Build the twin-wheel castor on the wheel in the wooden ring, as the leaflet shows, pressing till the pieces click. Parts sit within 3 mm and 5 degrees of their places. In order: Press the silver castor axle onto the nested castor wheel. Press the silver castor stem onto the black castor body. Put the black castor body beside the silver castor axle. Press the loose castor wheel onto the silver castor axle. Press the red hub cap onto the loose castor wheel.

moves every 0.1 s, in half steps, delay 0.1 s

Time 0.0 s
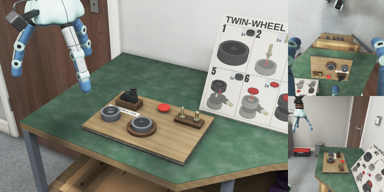C531 R466571389500600500440501580142t500418647i571541647m429541647e441470315

hold
B503503500
B512509500
B523517500
B533525500
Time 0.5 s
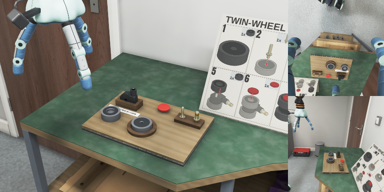C531 R467570392501600500440500580142t500418647i571541647m429541647e442470317

B537528500
B538529500
B534526500
B525519500
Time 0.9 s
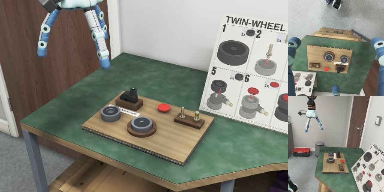C531 R473571413500600499440501580142t500418647i571541647m429541647e447470336

B514510500
hold
hold
hold
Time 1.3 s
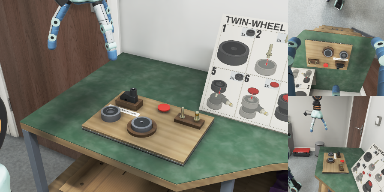C531 R475571419500600499440501580142t500418647i571541647m429541647e450470345

hold
hold
hold
hold
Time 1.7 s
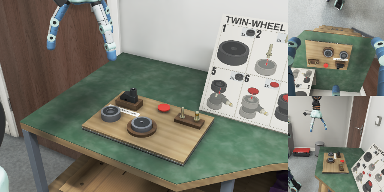C531 R475571419500600500440501580142t500418647i571541647m429541647e450470344

R513508508500516500500t500504500i496498500m504498500
R529520519500534500500t500512500i490494500m510494500
R542530527500550500500i490494500m510494500
R550534531500560500500t500510499i491495499m509495499
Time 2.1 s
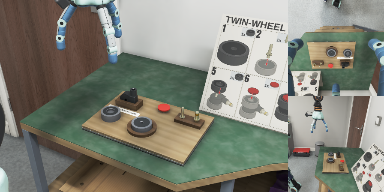C531 R479574422500600499455501590132t500426647i564537647m436537647e451471348

R552534531500562500500t500507500i491495500m509495500
R553538533502566500500t500506500i490495500m510495500
R551538533502564498500t500505500i490494500m510494500
R552538531500564498500t500506500i490494500m510494500
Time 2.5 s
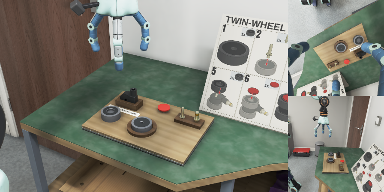C531 R491582429499600500503500600109t500435647i553531647m447531647e457474359

R552538531500564500500t500507500i490494500m510494500
R553542533502566500500t500508500i490494500m510494500
R551542533502562498500t500508500i490494500m510494500
R551542533500564498500t500509500i490494500m510494500
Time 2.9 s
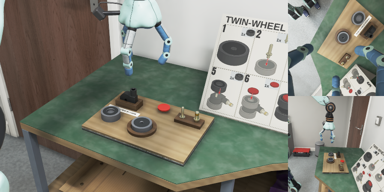C531 R502591436499600500549500587085t500444647i541524647m459524647e465480370

R553544533500564500500t500509500i490494500m510494500
R552546531500564500500t500509500i489494500m511494500
R550548531500564498500t500512500i489494500m511494500
R550548531500564498500t500512500i495497500m505497500
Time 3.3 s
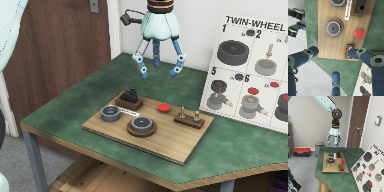C531 R513601443499600499584501554060t500455647i530517647m470517647e474488380

R546550528502566498500t500512500i495497500m505497500
R542554525502564498500t500512500
R542568527500562500500t500507498i488493496m512493496
R540578527500556500500t500504500i499500500m501499500
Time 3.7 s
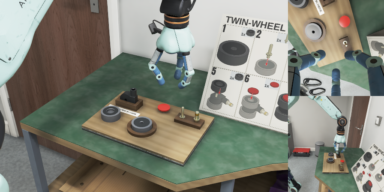C531 R523613449500600500600500507041t500470647i524514647m476514647e481499388

R533574520500546498500t500502500i501501500
R522560512502536498500
R511534506502520498500
Rm499501500
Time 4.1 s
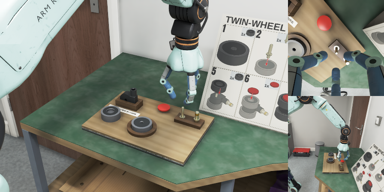C531 R530627453500600500597500475037t500473646i523513646m477513647e488511396

hold
hold
hold
R498518502t500505500i496498500m504497500
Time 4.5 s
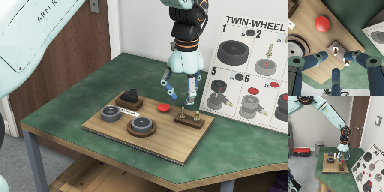C531 R530628453500600500597500474038t500473646i523514646m477513647e489512396

R496538501
R498548502t500505500i496497500m505497500
R500550500t500505500i496497500m505498500
R500536500t500505500i496497500m505498500
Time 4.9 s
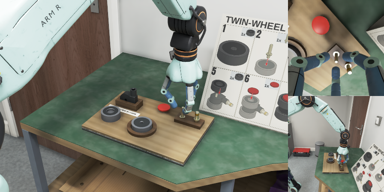C531 R529636453500600500597500474028t500478646i519511646m481511647e490516398

R500522500t500505500i496498500m505497500
R500508500t500505500i496498500m505497500
Rt500505500i496498500m505497500
Rt500505500i496498500m505497500
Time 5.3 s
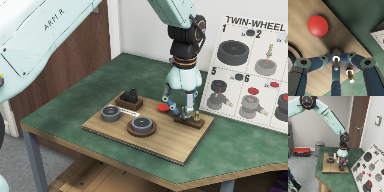C531 R529640453500600500597500474017t500484647i515509647m486508647e491519400

Rt500505500i496497500
Ri496497500m503498500
Rt500502499i497498499m504498498
Rt500507496i491495495m510494494
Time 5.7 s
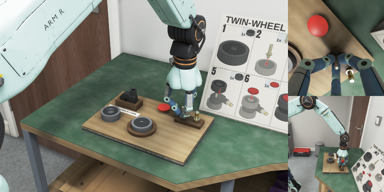C531 R529640453500600500597500474007t500489647i511506647m490506647e491519400

Rt500508496i490495494m512493493
Rt500510495i488493492m513492492
R500498500t500510495i487493492m514492492
R500492500m514492491
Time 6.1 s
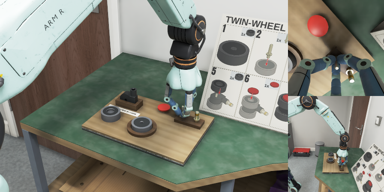C531 R529640453500600500597500474003t500491646i509505646m492504646e491519400

R500480500t500510495
R494470499
R475462492
R450462484
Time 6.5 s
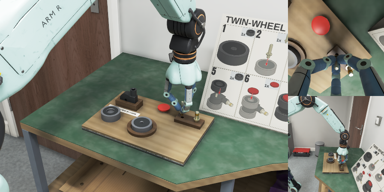C531 R528635453500600500597500474003t500491645i509505645m493504646e490516398

R427472478
R411488473
R411500473498502502500
R419506476
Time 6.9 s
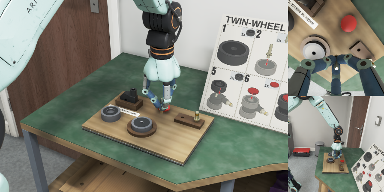C531 R514630448501600501597500474003t500491645i509505645m493504646e482505395

R440510484t500511494i485492491m516491490
R461510489t500512493i484491490m517490489
R481508493
Rm516491489
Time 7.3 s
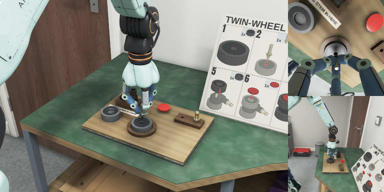C531 R500632444500600500596500474002t500491645i509505645m493504646e476501395

R500500500
hold
hold
R500506498502500500500
R503514496504500499500
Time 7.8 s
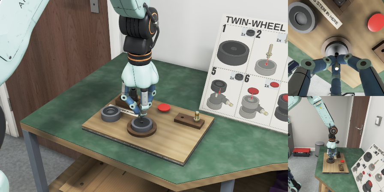C531 R500632444500600500596500474002t500491645i509505645m493504646e476501395

R503518496504500499500
R500518500
R500520500
R500520500
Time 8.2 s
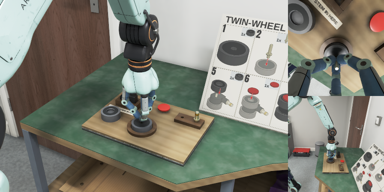C531 R500636444500600502596500474002t500491645i509505645m493504646e477502395

R502520500
R500520500t500512493i483491489m517490488
R500520500t500513493i482491488m518490488
R500516500m518489488
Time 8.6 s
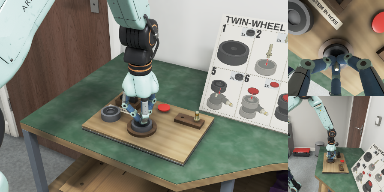C531 R500638444501600503596500474002t500492645i509504645m493504645e478504397

R500504500
R500494500
R500494500
Rt500511494i485492491m516491489
Rt500509495i488494493m514493491
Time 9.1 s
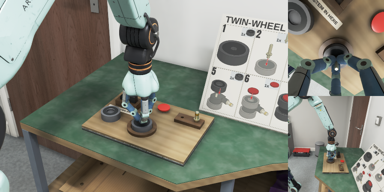C531 R500638444500600502596500474002t500491645i509504645m493504646e478504396

hold
hold
R500500500
R500502500
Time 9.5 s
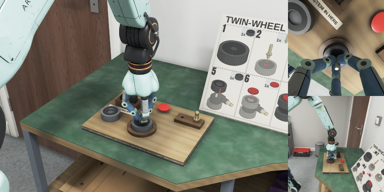C531 R500637444500600502596500474003t500491645i510505645m493504646e478503396

hold
hold
Rm513492492
Rt500504498i494497497m506496497
R500494500t500499500i501500500m500501500
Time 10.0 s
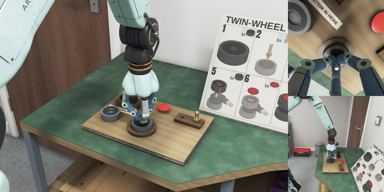C531 R500638444500600502596500474003t500491645i510505645m493504646e478504396

R500480500t500498500i502501500m498501500
R502464500t500496500i504502500m497502500
R512448500t500488500i510507500m488507500
R530444503t500485501i513508501m485508500
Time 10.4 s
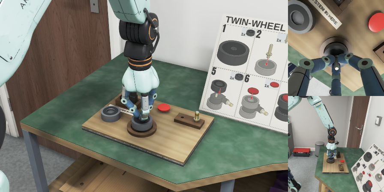C531 R500634444500600502596500474008t500489646i512506646m491506646e477501394

R562466506t500487501i509506501m488507500
R588490509
R602500511t500498500i501501500
R602504511
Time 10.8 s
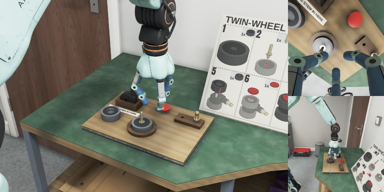C531 R512626445500600502596500474036t500473647i523512646m478513646e480500391

R592510509
R580514509
R561518508
R542516505
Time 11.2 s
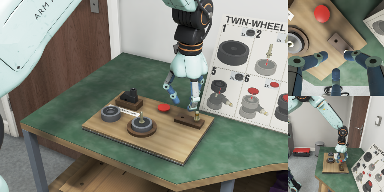C531 R533627447500600502596501474037t500473646i523513646m477514646e490510393

R522510502
hold
hold
hold
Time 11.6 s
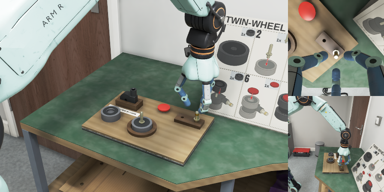C531 R539630448500600502596500474037t500473646i523513646m477514646e493514394

R500512498498500500500t500506500i495498500m504497500
R500524498496500501500t500512500i490495500m510494500
R500530500t500512500i490494500
R502528500t500510500i490494500m510494500
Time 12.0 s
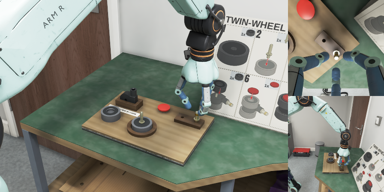C531 R539632447500600500596500474029t500478647i520511647m480512646e494516395

R500524500t500505500i495497500m504497500
R500516500t500503500i496498500m504498500
R500508500t500504499i495497498m505497498
Rt500509495i488493493m512494493
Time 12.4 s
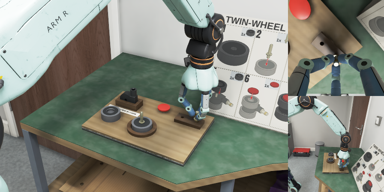C531 R539637448500600500596500474010t500488647i511506647m488507647e495519396

Rt500514493i483490489m517490489
Rt500511494i486492491m514492491
hold
hold
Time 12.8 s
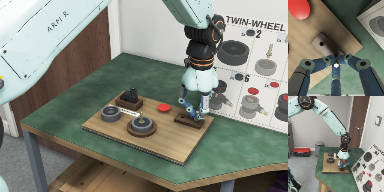C531 R539638448500600500596500474005t500490646i509505646m490506646e495519396

R500482500
R496462501
R476450512
R453450525
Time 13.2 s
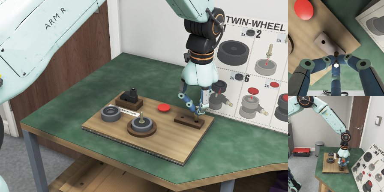C531 R538632448500600500596500473005t500490646i509505646m490506646e494517395

R433456537
R417468545
R413474548
R411474550
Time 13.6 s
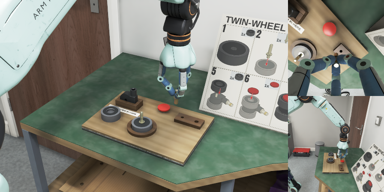C531 R522624457500600500596500474005t500490646i509505646m490506646e486510396

R408476552
R413478548
R426488542
R441500535
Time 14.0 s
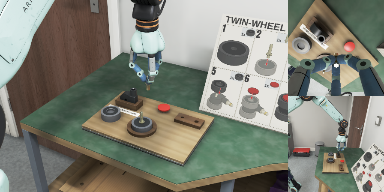C531 R503619467500600500596500474005t500490646i509505646m490506646e475506400

R455508525
R466508519
R480504511
hold
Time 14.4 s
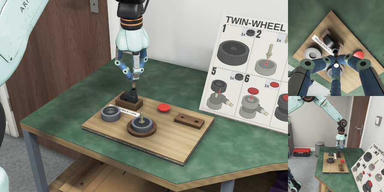C531 R494620472500600500596500474005t500490646i509505646m490506646e471508404

hold
hold
R502504500
R502510500
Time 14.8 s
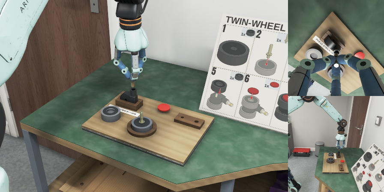C531 R494620473500600500596500474005t500490646i509505646m490506646e470508404

R500516500i486493491
R500522500
R500526500
R500530500
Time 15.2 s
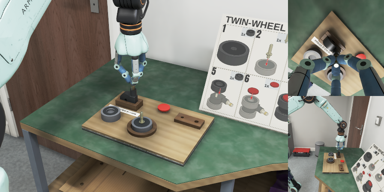C531 R494624473500600500596500474005t500490646i509505646m490506646e471510405

R500528500
R500522500
R500522500t500512493i484492490m516491490
R500518500i484490490m517490490
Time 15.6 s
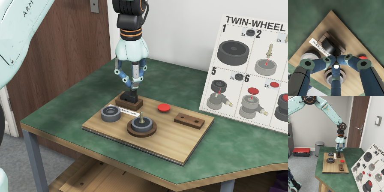C531 R494628473500600501596500474005t500491645i509505645m490506645e471512406

R500504500
R500492500
R500492500
Rt500513493i483491489
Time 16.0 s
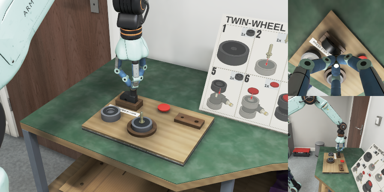C531 R494627473500600500596500474005t500490645i509505645m490505645e471511406

hold
hold
R500502500
R500504500
R500504500
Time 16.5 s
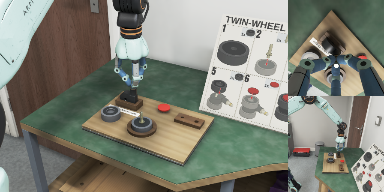C531 R494627473500600500596500474005t500490645i509505645m490505645e471511406

hold
hold
Rt500495499i504502500m496502500
Rt500493500
hold
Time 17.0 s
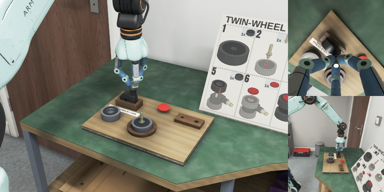C531 R494627473500600500596500474008t500488645i510505645m489506645e471511406

Rt500491501i504503499m496503499
Rt500489502i504503499m496503499
Rt500487503i504503499m496503499
Rt500486503i505503501m494504501
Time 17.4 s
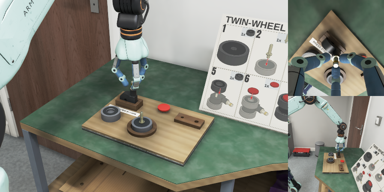C531 R494627473500600500596500474023t500477646i515508644m484509644e471511406

Rt500487502i507504501m493504501
Rt500488501i507504502m492504502
Rt500489500i507504501m493504501
Rt500489500i507504501m494504501
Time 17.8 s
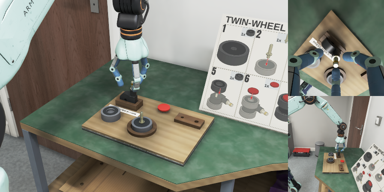C531 R494627473500600500596500474044t500461649i522512646m477513646e471511406

Rt500489500i507504501
R500502500t500485498i507504500
R502508502493500503500t500487498
R503518507485500508500i503502500
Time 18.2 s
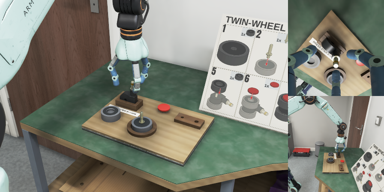C531 R494627473500600500596500474064t500446648i529517646m473516646e471511406

R507528509478500512500
R510534512475500514500
R510536512473498516500
R509536510473498516500
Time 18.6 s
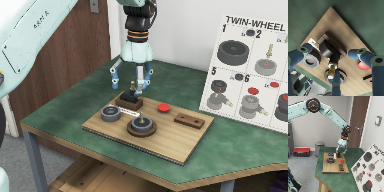C531 R495633474491598483596505473069t500440647i531518646m472516646e474525413

R507532509478500512500
R503524507482500509500
R502514502489500506500
hold
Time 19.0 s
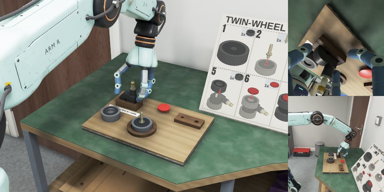C531 R496639475482593467596509473069t500440647i531518646m472516646e477548419

hold
hold
Rt500509500m506496501
Rm505497502
Rm505497502
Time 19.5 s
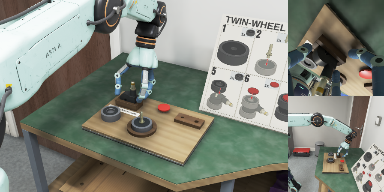C531 R496639475482593467596509473068t500442647i531518646m473516647e477552420

Rm506496501
Rm507496500
Rm508495499
Rm509495498
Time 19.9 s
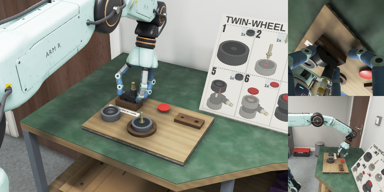C531 R496639475482593467596509473058t500449647i531518646m480512649e477552420

Rt500502499m510494497
Rt500503499
Rt500505499
Rt500506499
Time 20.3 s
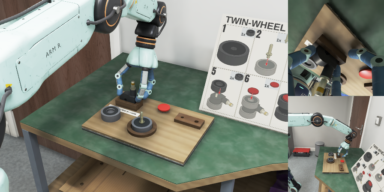C531 R496639475482593467596509473055t500448646i531518646m485510648e477551420

Rt500507500
R500498502t500508500
R500490502
R500480500
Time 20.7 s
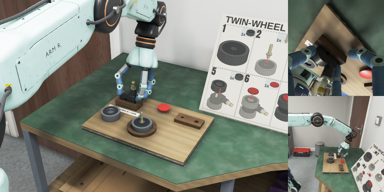C531 R496639475482593467596509473054t500449646i531518646m485511648e477551420

R500468500
R500462500
R500474500
R500490500
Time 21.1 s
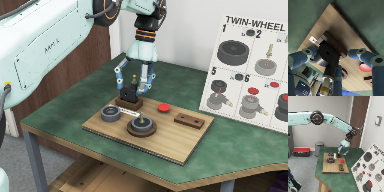C531 R496633475482593467596509472053t500451646i531518646m487512648e476547419

hold
hold
R501494492512492504500
R503488484523482506500
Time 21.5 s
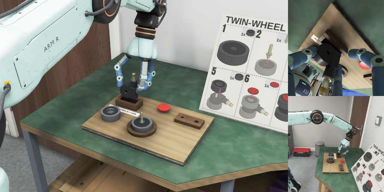C531 R496632475482593467596509473053t500451646i531518646m487512648e476546419

R504480476535474510500
R505480472541468511500
R505478472545466512500
R505480470544466513500
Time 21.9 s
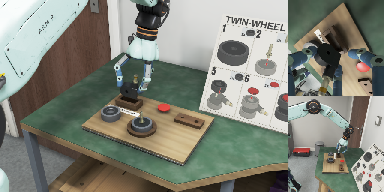C531 R497629471480597486598520494053t500451646i531518646m487512648e479525411

R505484470544466513500
R507486471544466513500
R507488471542466513500
R507492471544464513500
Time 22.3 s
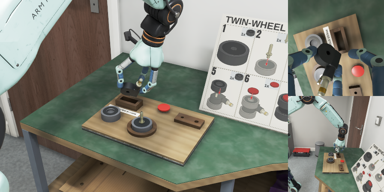C531 R497625466470595512593526527053t500451646i531518646m487512648e482510399

R507494473545464512500
R506496475545464512500
R506498477542466513500
R506502477544464513500
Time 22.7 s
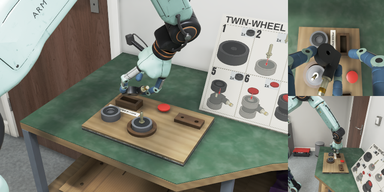C531 R498623460456584532579519558053t500451646i531518646m487512648e489508392

R506502477544464513500
R506504477544466513500
R506504477544466513500
R506506477543466511500
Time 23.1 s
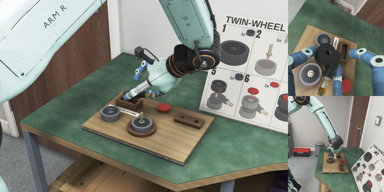C531 R499623455438565544559503581053t500451646i531518646m487512648e498515389

R505506481537470510500
R503506484529478509500
R501504492515488505500
hold
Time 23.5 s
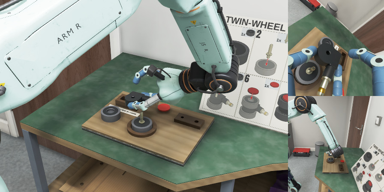C531 R499624451424547544541483590053t500451646i531518646m487512648e506525389

hold
R513504492500498500500
R527510486498496500500
R529514487
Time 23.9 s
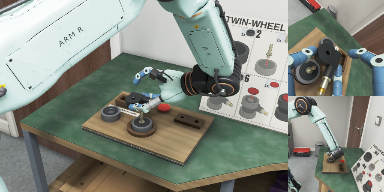C531 R500624450422546543539481590053t500451646i531518646m487512648e507527389

R518514489498498498500
R509508493
hold
hold
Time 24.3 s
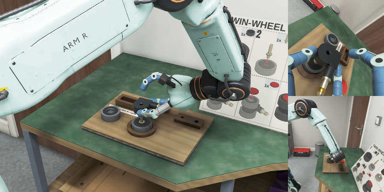C531 R505627448422547541537482591053t500451646i531518646m487512648e509530388

R500504500
R500506500
R500506498
R500508498
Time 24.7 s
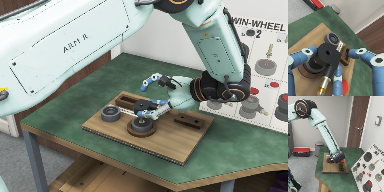C531 R505628448422547541537482591053t500451646i531518646m487512648e510531388

R500508500
R500508502
R500506500
hold
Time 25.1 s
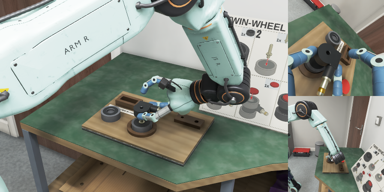C531 R505630448422547541537482591053t500451646i531518646m487512648e510532388

hold
hold
R500506500
R500514500
R500520500
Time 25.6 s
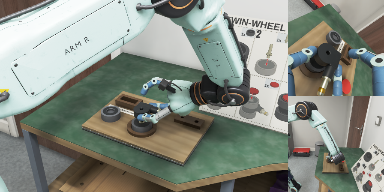C531 R505631447422547541537482591053t500451646i531518646m487512648e510533388

R500524500
R500520500
R500516500
hold
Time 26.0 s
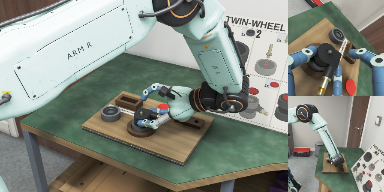C531 R505635447422547541537482591053t500451646i531518646m487512648e511536389

hold
hold
R500500500
Rt500488500m493504500
Rt500481498m494503499
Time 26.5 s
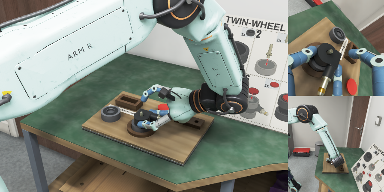C531 R505636447422547541537482591053t500451646i531518646m487512648e511537389

Rt500481497
Rt500491499m494503499
Rt500503501m492502500
Rt500507502m491502500
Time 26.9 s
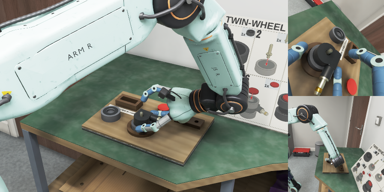C531 R505636447422547541537482591070t500432644i531518646m481515647e511537389

Rt500507501m493500500
Rt500504501
hold
hold
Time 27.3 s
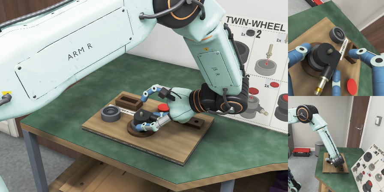C531 R505636447422547541537482591070t500439646i531518646m473516647e511537389

R500488500
R500474500
R500456500
R500448500
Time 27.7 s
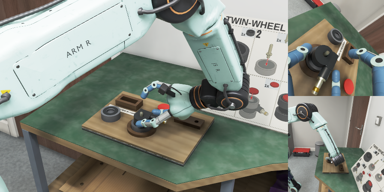C531 R505632447422547541537482591070t500440647i531518646m472516647e511535389

R500464500
hold
hold
hold
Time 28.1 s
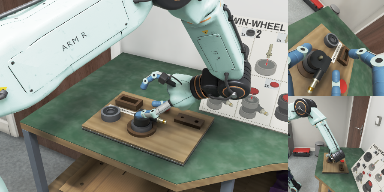C531 R505626448422547541537482591070t500440647i531518646m472516647e509529387

R487502504494500489500t500510500i513507501m484509500
R472504510486500473500i513507501
R461504516478502462500i511506500
R455506517473502455500m494504499
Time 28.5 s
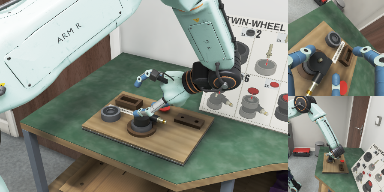C531 R501627449429559538535484592081t500448647i541524647m460523647e505524389

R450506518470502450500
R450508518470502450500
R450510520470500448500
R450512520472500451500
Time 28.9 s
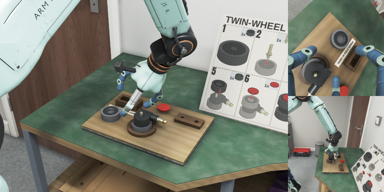C531 R493630452453585525532490594085t500450647i544525647m457525647e489508392

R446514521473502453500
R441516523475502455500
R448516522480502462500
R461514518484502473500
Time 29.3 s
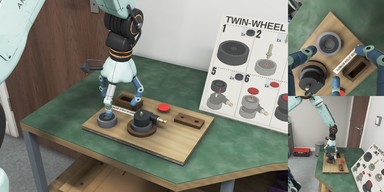C531 R480633457490599505531498595085t500450647i544525647m457525647e472503399

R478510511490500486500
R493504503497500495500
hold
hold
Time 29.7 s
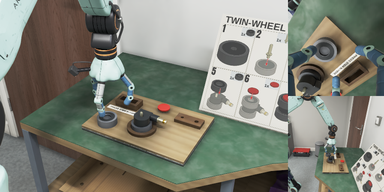C531 R477635459499600500531501595085t500450647i544525647m457525647e465505404

hold
hold
R492500472500500498500
R486498449
R490498462
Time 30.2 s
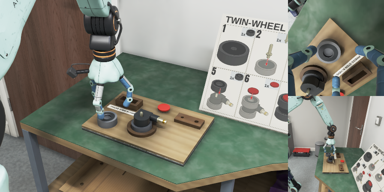C531 R476635456500600499531501595085t500450647i544525647m457525647e465504403

hold
R500500500
hold
R500502500t500505500i496498500m504497500
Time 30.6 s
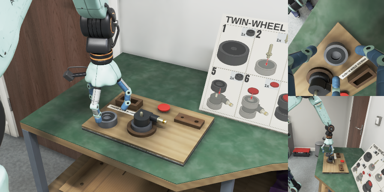C531 R475635452500600500531500595085t500450647i544525647m457525647e465501401

R500514500
R502526502t500505500i496498500m504497500
R502530502t500505500i496498500m504498500
R500528500t500505500i496498500m504498500
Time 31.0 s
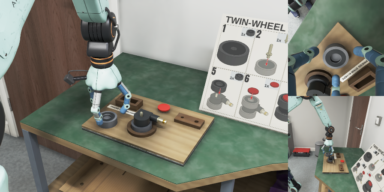C531 R475639452500600500531500595076t500455647i540523647m460523647e465503402

R500518500t500505500i496497500m504498500
R500510500t500505500i496497500m504498500
R500504500t500505500i496497500m504498500
Rt500506500i495498500m504498500
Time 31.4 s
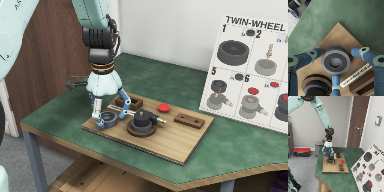C531 R475642452500600500531500595065t500461647i536520647m464521647e466506404

Rt500506500i495498500m504497500
Rt500506500i495498500m504497500
Rt500506500i495497500m504497500
Rt500502500i499499500m501499500
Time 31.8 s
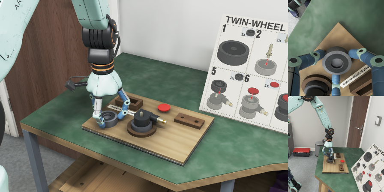C531 R475642452500600500531500595056t500466647i532519647m468519647e466506404

Rt500511496i486492495m514492495
Rt500521491i474485488m527485488
R500498500t500528487i466480481m535480481
R505478497m534481482
R511456496
R522436491t500525489
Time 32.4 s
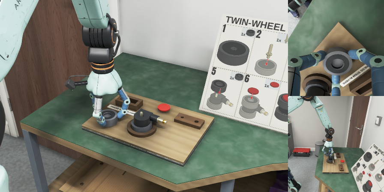C531 R476640452500600500531500595051t500470646i530518646m470517646e466505403

R532430489
R547444484
R560468480
R568488479
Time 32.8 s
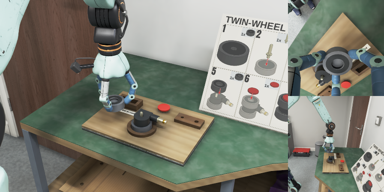C531 R482627449500600500531500595051t500470646i530518646m470517646e467497395

R568500479
R558502481
R545502485
R524502492
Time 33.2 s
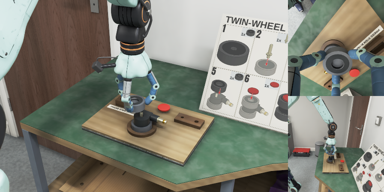C531 R497626445500600500531500595051t500470646i530518646m470517646e473497392

hold
R500500500
hold
hold
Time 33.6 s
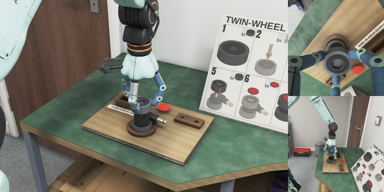C531 R500626444500600500531500595051t500470646i530518646m470517646e475497391

R500508498
R501518496
R500522498i466481482m534483483
R500520500
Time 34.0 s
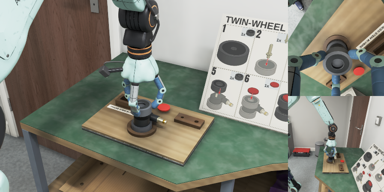C531 R500628443500600500531500595051t500470646i530518646m470517646e475498392

R500512500
hold
hold
hold
R500506500
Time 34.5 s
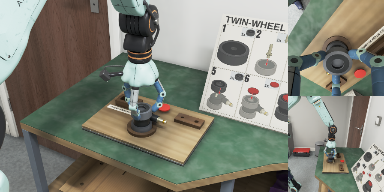C531 R500631443500600500531500595051t500470646i530518646m470518646e476500393

R500514500
R502520500
R500526500
Ri467480482m532481483
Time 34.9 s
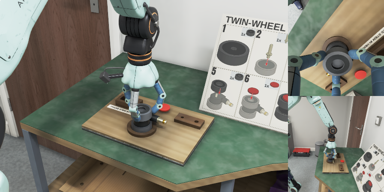C531 R500632443500600500531500595050t500470646i530518646m470518646e476501394

hold
R500506500
R500492500
R500492500
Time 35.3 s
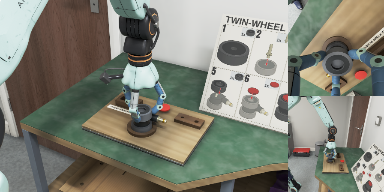C531 R500632443500600500531500595050t500470646i530518646m470517645e476501394

hold
hold
hold
hold
hold
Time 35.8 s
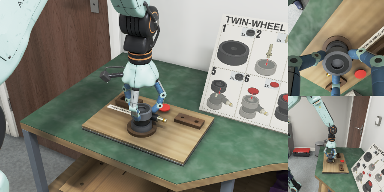C531 R500631443500600500531500595050t500470646i530517646m470517645e476500394

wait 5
R500502500
R500504500
R500504500
hold
R500500500
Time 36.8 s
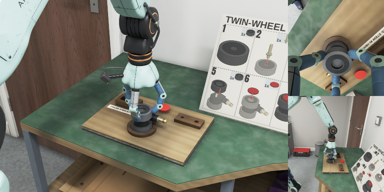C531 R500632443500600500531500595050t500470646i530517646m470517645e476501394

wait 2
Rt500525489i468482484m531483485
Rt500512496i484491495m516491495
Rt500499500i500500501m500500501
Rt500497500i502501500m498501500
Rt500496500i503502500m496502500
Rt500489500i507504499m492504499
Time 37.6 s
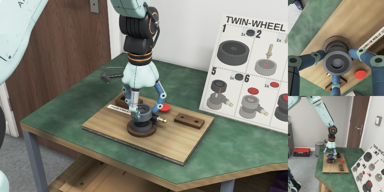C531 R500632443500600500531500595055t500467646i532518647m469518646e476500394

Rt500489500i508505499m492504500
Rt500492501i504502500m496502501
hold
R500488500
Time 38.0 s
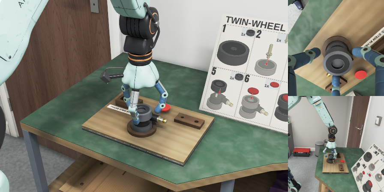C531 R500632443500600500531500595073t500457646i539522646m461522646e476501394

R500470500m501500500
R510462516
R526468539
R542484562
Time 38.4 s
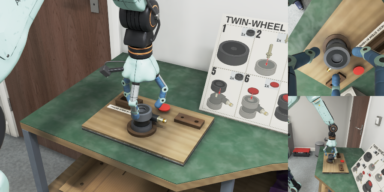C531 R501627444500600500531500595072t500456647i538522647m462522647e475498392

R554506576
R554526576
R544542564
R533546546502500498500
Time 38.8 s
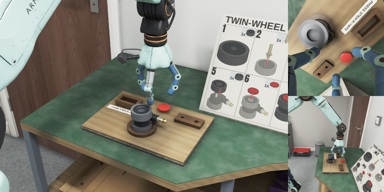C531 R511627459500600499531501595072t500456647i538522647m462522647e480509400

R523542532
R513530520
hold
R500502502
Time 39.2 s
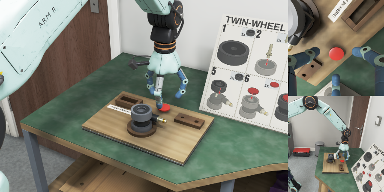C531 R517636467500600499531501595072t500456647i538522647m462522647e483520406

hold
Rt500502500i499500500m501499500
R500510500t500513500i490494500m510494500
R500524498
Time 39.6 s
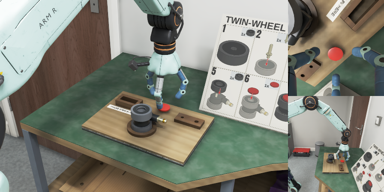C531 R517636467500600500531500595071t500456647i538522647m462522647e483520406

R500532498498500500500t500513500i490494500m511494500
R500530498t500512500i489494500m511494500
R500522500500500500500t500506500i490495500m509495500
R500514500t500506500i495498500m505497500
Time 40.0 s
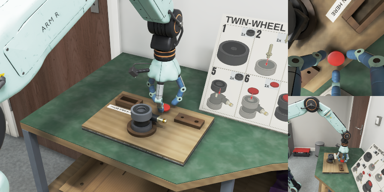C531 R517641467500600499531501595047t500470647i528516647m473516647e484524407

R500506500t500502500i498499500m501499500
Rt500506498i496498498m505497498
Rt500509496i491494495m510494495
Rt500512495i486492494m515491493
hold
Ri488493495m513492494
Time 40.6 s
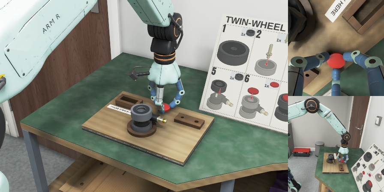C531 R517643467500600499531500595032t500477647i521512646m479513646e484525408

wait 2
R500480500
R498456500
R498430498t500508497i492496497m509494496
R495420493t500502499i497498499m503498499
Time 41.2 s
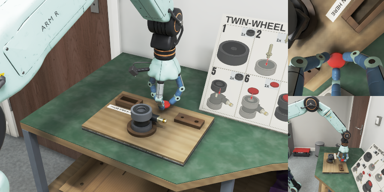C531 R517639467500600499531500595022t500481645i517510644m484510644e484522406

R482432475t500492504i507504505m492505505
R469454456t500492503i507504504
R472478461
hold
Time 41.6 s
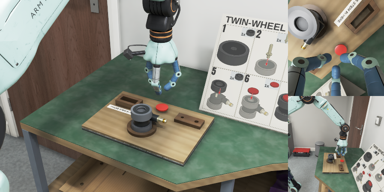C531 R513625462501600500531500595024t500480646i517510646m483510646e480509400

hold
hold
R500500500
R500502502t500495500i505503500m495502500
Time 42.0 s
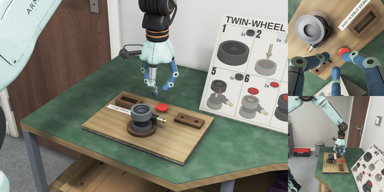C531 R511624460500600499531500595028t500478646i519511646m481511647e479507399

R508524515t500489500i510505500m490505500
R517548531t500490500i509505500m491505500
R520558536
R517550531
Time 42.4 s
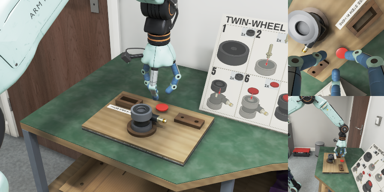C531 R512627462500600499531501595041t500471646i525514647m476514647e481513402

R509532518
R503512507
hold
hold
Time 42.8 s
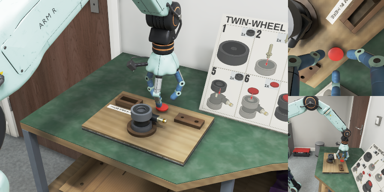C531 R515636467500600499531501595050t500467646i529516647m471516647e483521406

R500518500498500500500
R500534498
R500538500
R500528500
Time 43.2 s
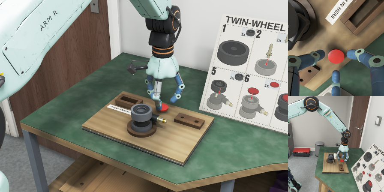C531 R515639467500600498531502595050t500467646i529516647m471516647e483523407

R498518500
R500510500
hold
hold
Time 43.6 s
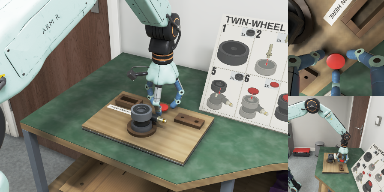C531 R515644467501600499531501595050t500467646i529516646m471516646e484526408

R500504500498500500500t500505500i495498500m505498500
Rt500501500i499500500m502500500
Rt500504499i494497499m506497498
Rt500508497i488494496m511494496
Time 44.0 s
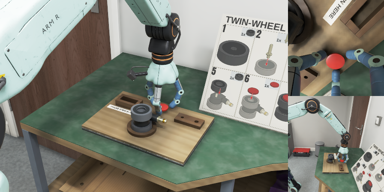C531 R515644468501600498531501595046t500470646i528515646m474515646e484526408

Rt500511497i485492495m514492495
hold
Rt500508498m509495497
hold
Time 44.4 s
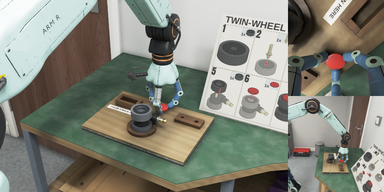C531 R515644467501600498531502595033t500474645i521512644m480512644e484526408

R500500500m509494496
Ri491495497
hold
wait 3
R500496500
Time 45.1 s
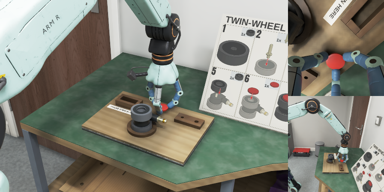C531 R515644467501600498531502595033t500474645i521512645m480512645e484526408

R500490500
R500480500
R500470500
R500454500
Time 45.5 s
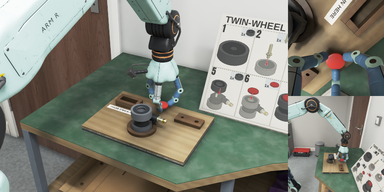C531 R515641467501600498531502595033t500474645i521512645m479512645e483525408

R498440498
R492436487
R482440473
R469462454
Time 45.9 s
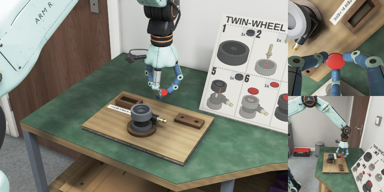C531 R514629465501600498531501595033t500474645i521512645m479512645e481516404

R460484437
R453498429
R455502432
R461504441
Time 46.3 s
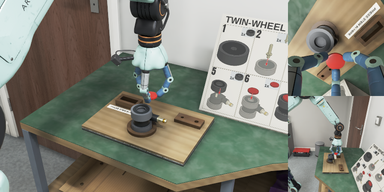C531 R505625452501600498531501595033t500474645i521512645m479512645e477504397

R469502454
R484502475
R495500493
hold
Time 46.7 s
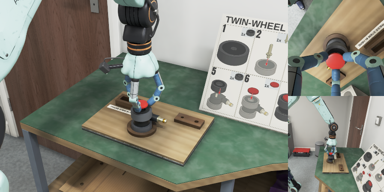C531 R500626444501600498531501595033t500474645i521512645m479512645e475498392

R500500500
R500502500
R502506502
R501510504
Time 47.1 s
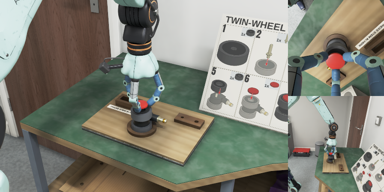C531 R500626444501600498531502595033t500474645i521512645m479512645e475498392

R502510502
R500508502
R500506500
hold
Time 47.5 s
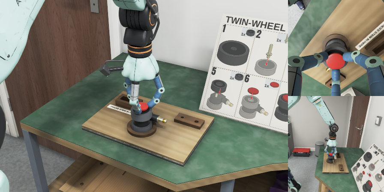C531 R500628444501600498531502595033t500474645i521512645m479512645e475499393

hold
Rt500504498i496497498m505497498
Rt500499500i500499500m501500500
R498492498t500498500i501501500m499501500
R498476498t500499500
R498472498
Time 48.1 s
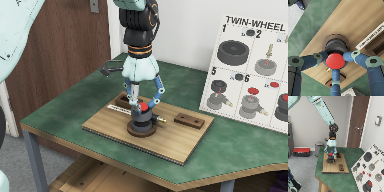C531 R500627444501600498531502595035t500473645i522512645m479512645e475499393

R498484500
hold
hold
hold
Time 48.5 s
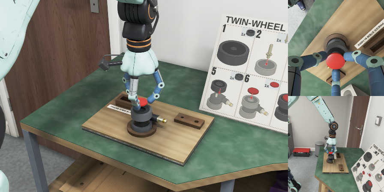C531 R500624444501600498531502595037t500472645i522513645m478513645e474497391

R502510500
R504522503
R504522503
R502516502
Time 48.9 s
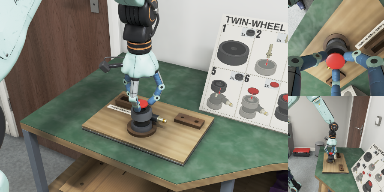C531 R500626444501600498531502595037t500472645i522513645m478513645e475498392

hold
hold
hold
Rt500496500i504502500m496502500
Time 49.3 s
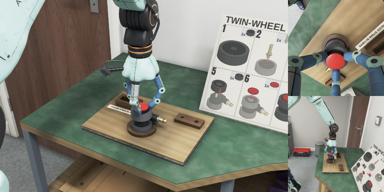C531 R500628444501600498531502595037t500472645i522513645m478513645e475499393

Ri505502500
Rt500496500
Rt500499500i504502501
hold
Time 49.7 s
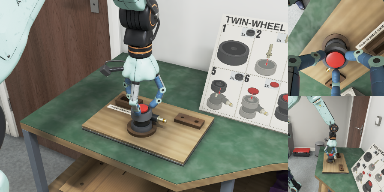C531 R500628444501600498531502595045t500468645i526515645m474515645e475499393

Rt500501500m501500500
R498492498
R496476497
R496472497t500499501m498501501
R498484500t500498501i501501501m497501501
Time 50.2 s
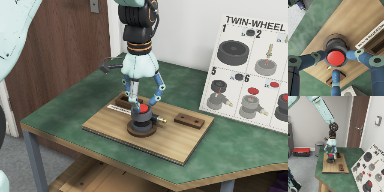C531 R500625444501600498531502595045t500469645i528516645m475515645e475498392

Rt500498501m497502501
Ri501501501m497501501
Rt500499500
Rt500511500i490494500m509495500
R502502500i490494500m510495500
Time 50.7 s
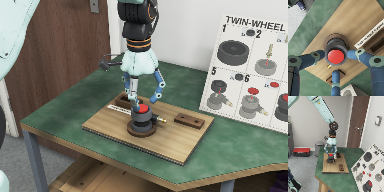C531 R500624444501600498531502595050t500467646i529517646m471516646e474497391

Rt500512500i490494500m510494500
R502504500t500510500i490494500m510494500
R500504500t500503499i496498499m503498499
Rt500504500i496498500m503498500
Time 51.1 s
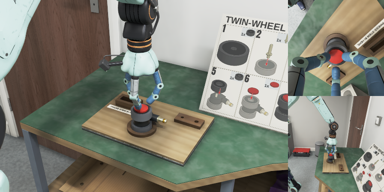C531 R500624444501600498531502595025t500480647i518510647m482510647e474497391

R500504500t500503499i496498498m503498498
R500504500t500507497i492495496m508495496
R500508500t500501500i498499500m501499500
R500512500t500503499i496497498m504498498
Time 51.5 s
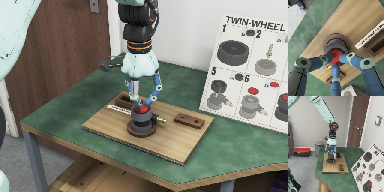C531 R500625444501600498531502595014t500485645i512507645m487507645e474497392

R500514500t500497502i503502502m497502502
R500516500t500503499i496498498m504498499
R500516500t500507497i492496496m508496496
Rt500508497i490494495m510494495
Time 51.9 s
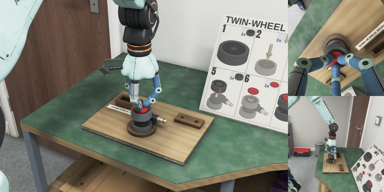C531 R500627444501600498531502595010t500486645i510506644m489507644e475498393

R501506504
R501488506
R501470504t500505498
R500452500t500494503i507505504m494505504
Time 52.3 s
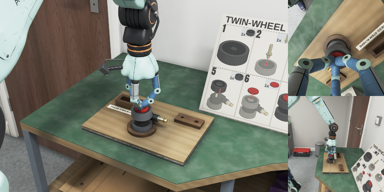C531 R500626444501600497531502595000t500491643i506503642m493503642e475498392

R500458498
R500478500
hold
hold
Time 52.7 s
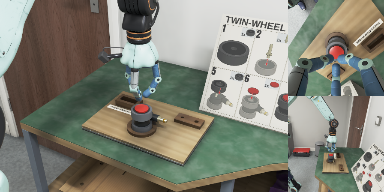C531 R500618444501600498531502595011t500486646i511507646m488507646e473494389

R492472487t500497501i503502501m497501501
R483442471t500485500i513508500m487507500
R480430464t500474500i523513500m477513500
R479432466t500476500i522512500m478513500
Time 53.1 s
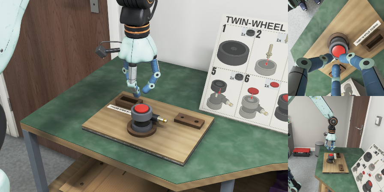C531 R498612441501600498531501595020t500481647i515509647m485509647e470490384

R481434468
R483438469i507504500m493504500
R489462480
hold
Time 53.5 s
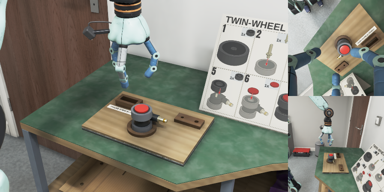C531 R494598434501600498531501595068t500458647i536521647m464521647e464481372

hold
hold
hold
hold
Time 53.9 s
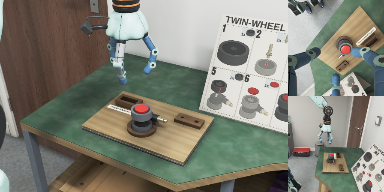C531 R494596433501600498531502595069t500457647i537521647m463521647e464480371

hold
hold
hold
hold
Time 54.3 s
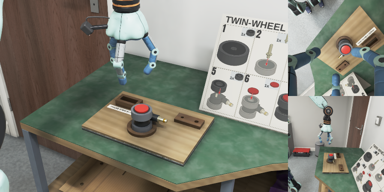C531 R494596433501600498531502595069t500457647i537521647m463521647e464480371

hold
hold
hold
hold
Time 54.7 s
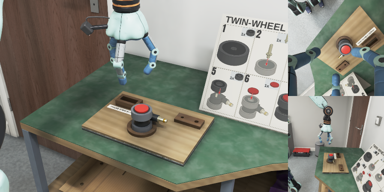C531 R494596433501600498531502595069t500457647i537521647m463521647e464480371

done
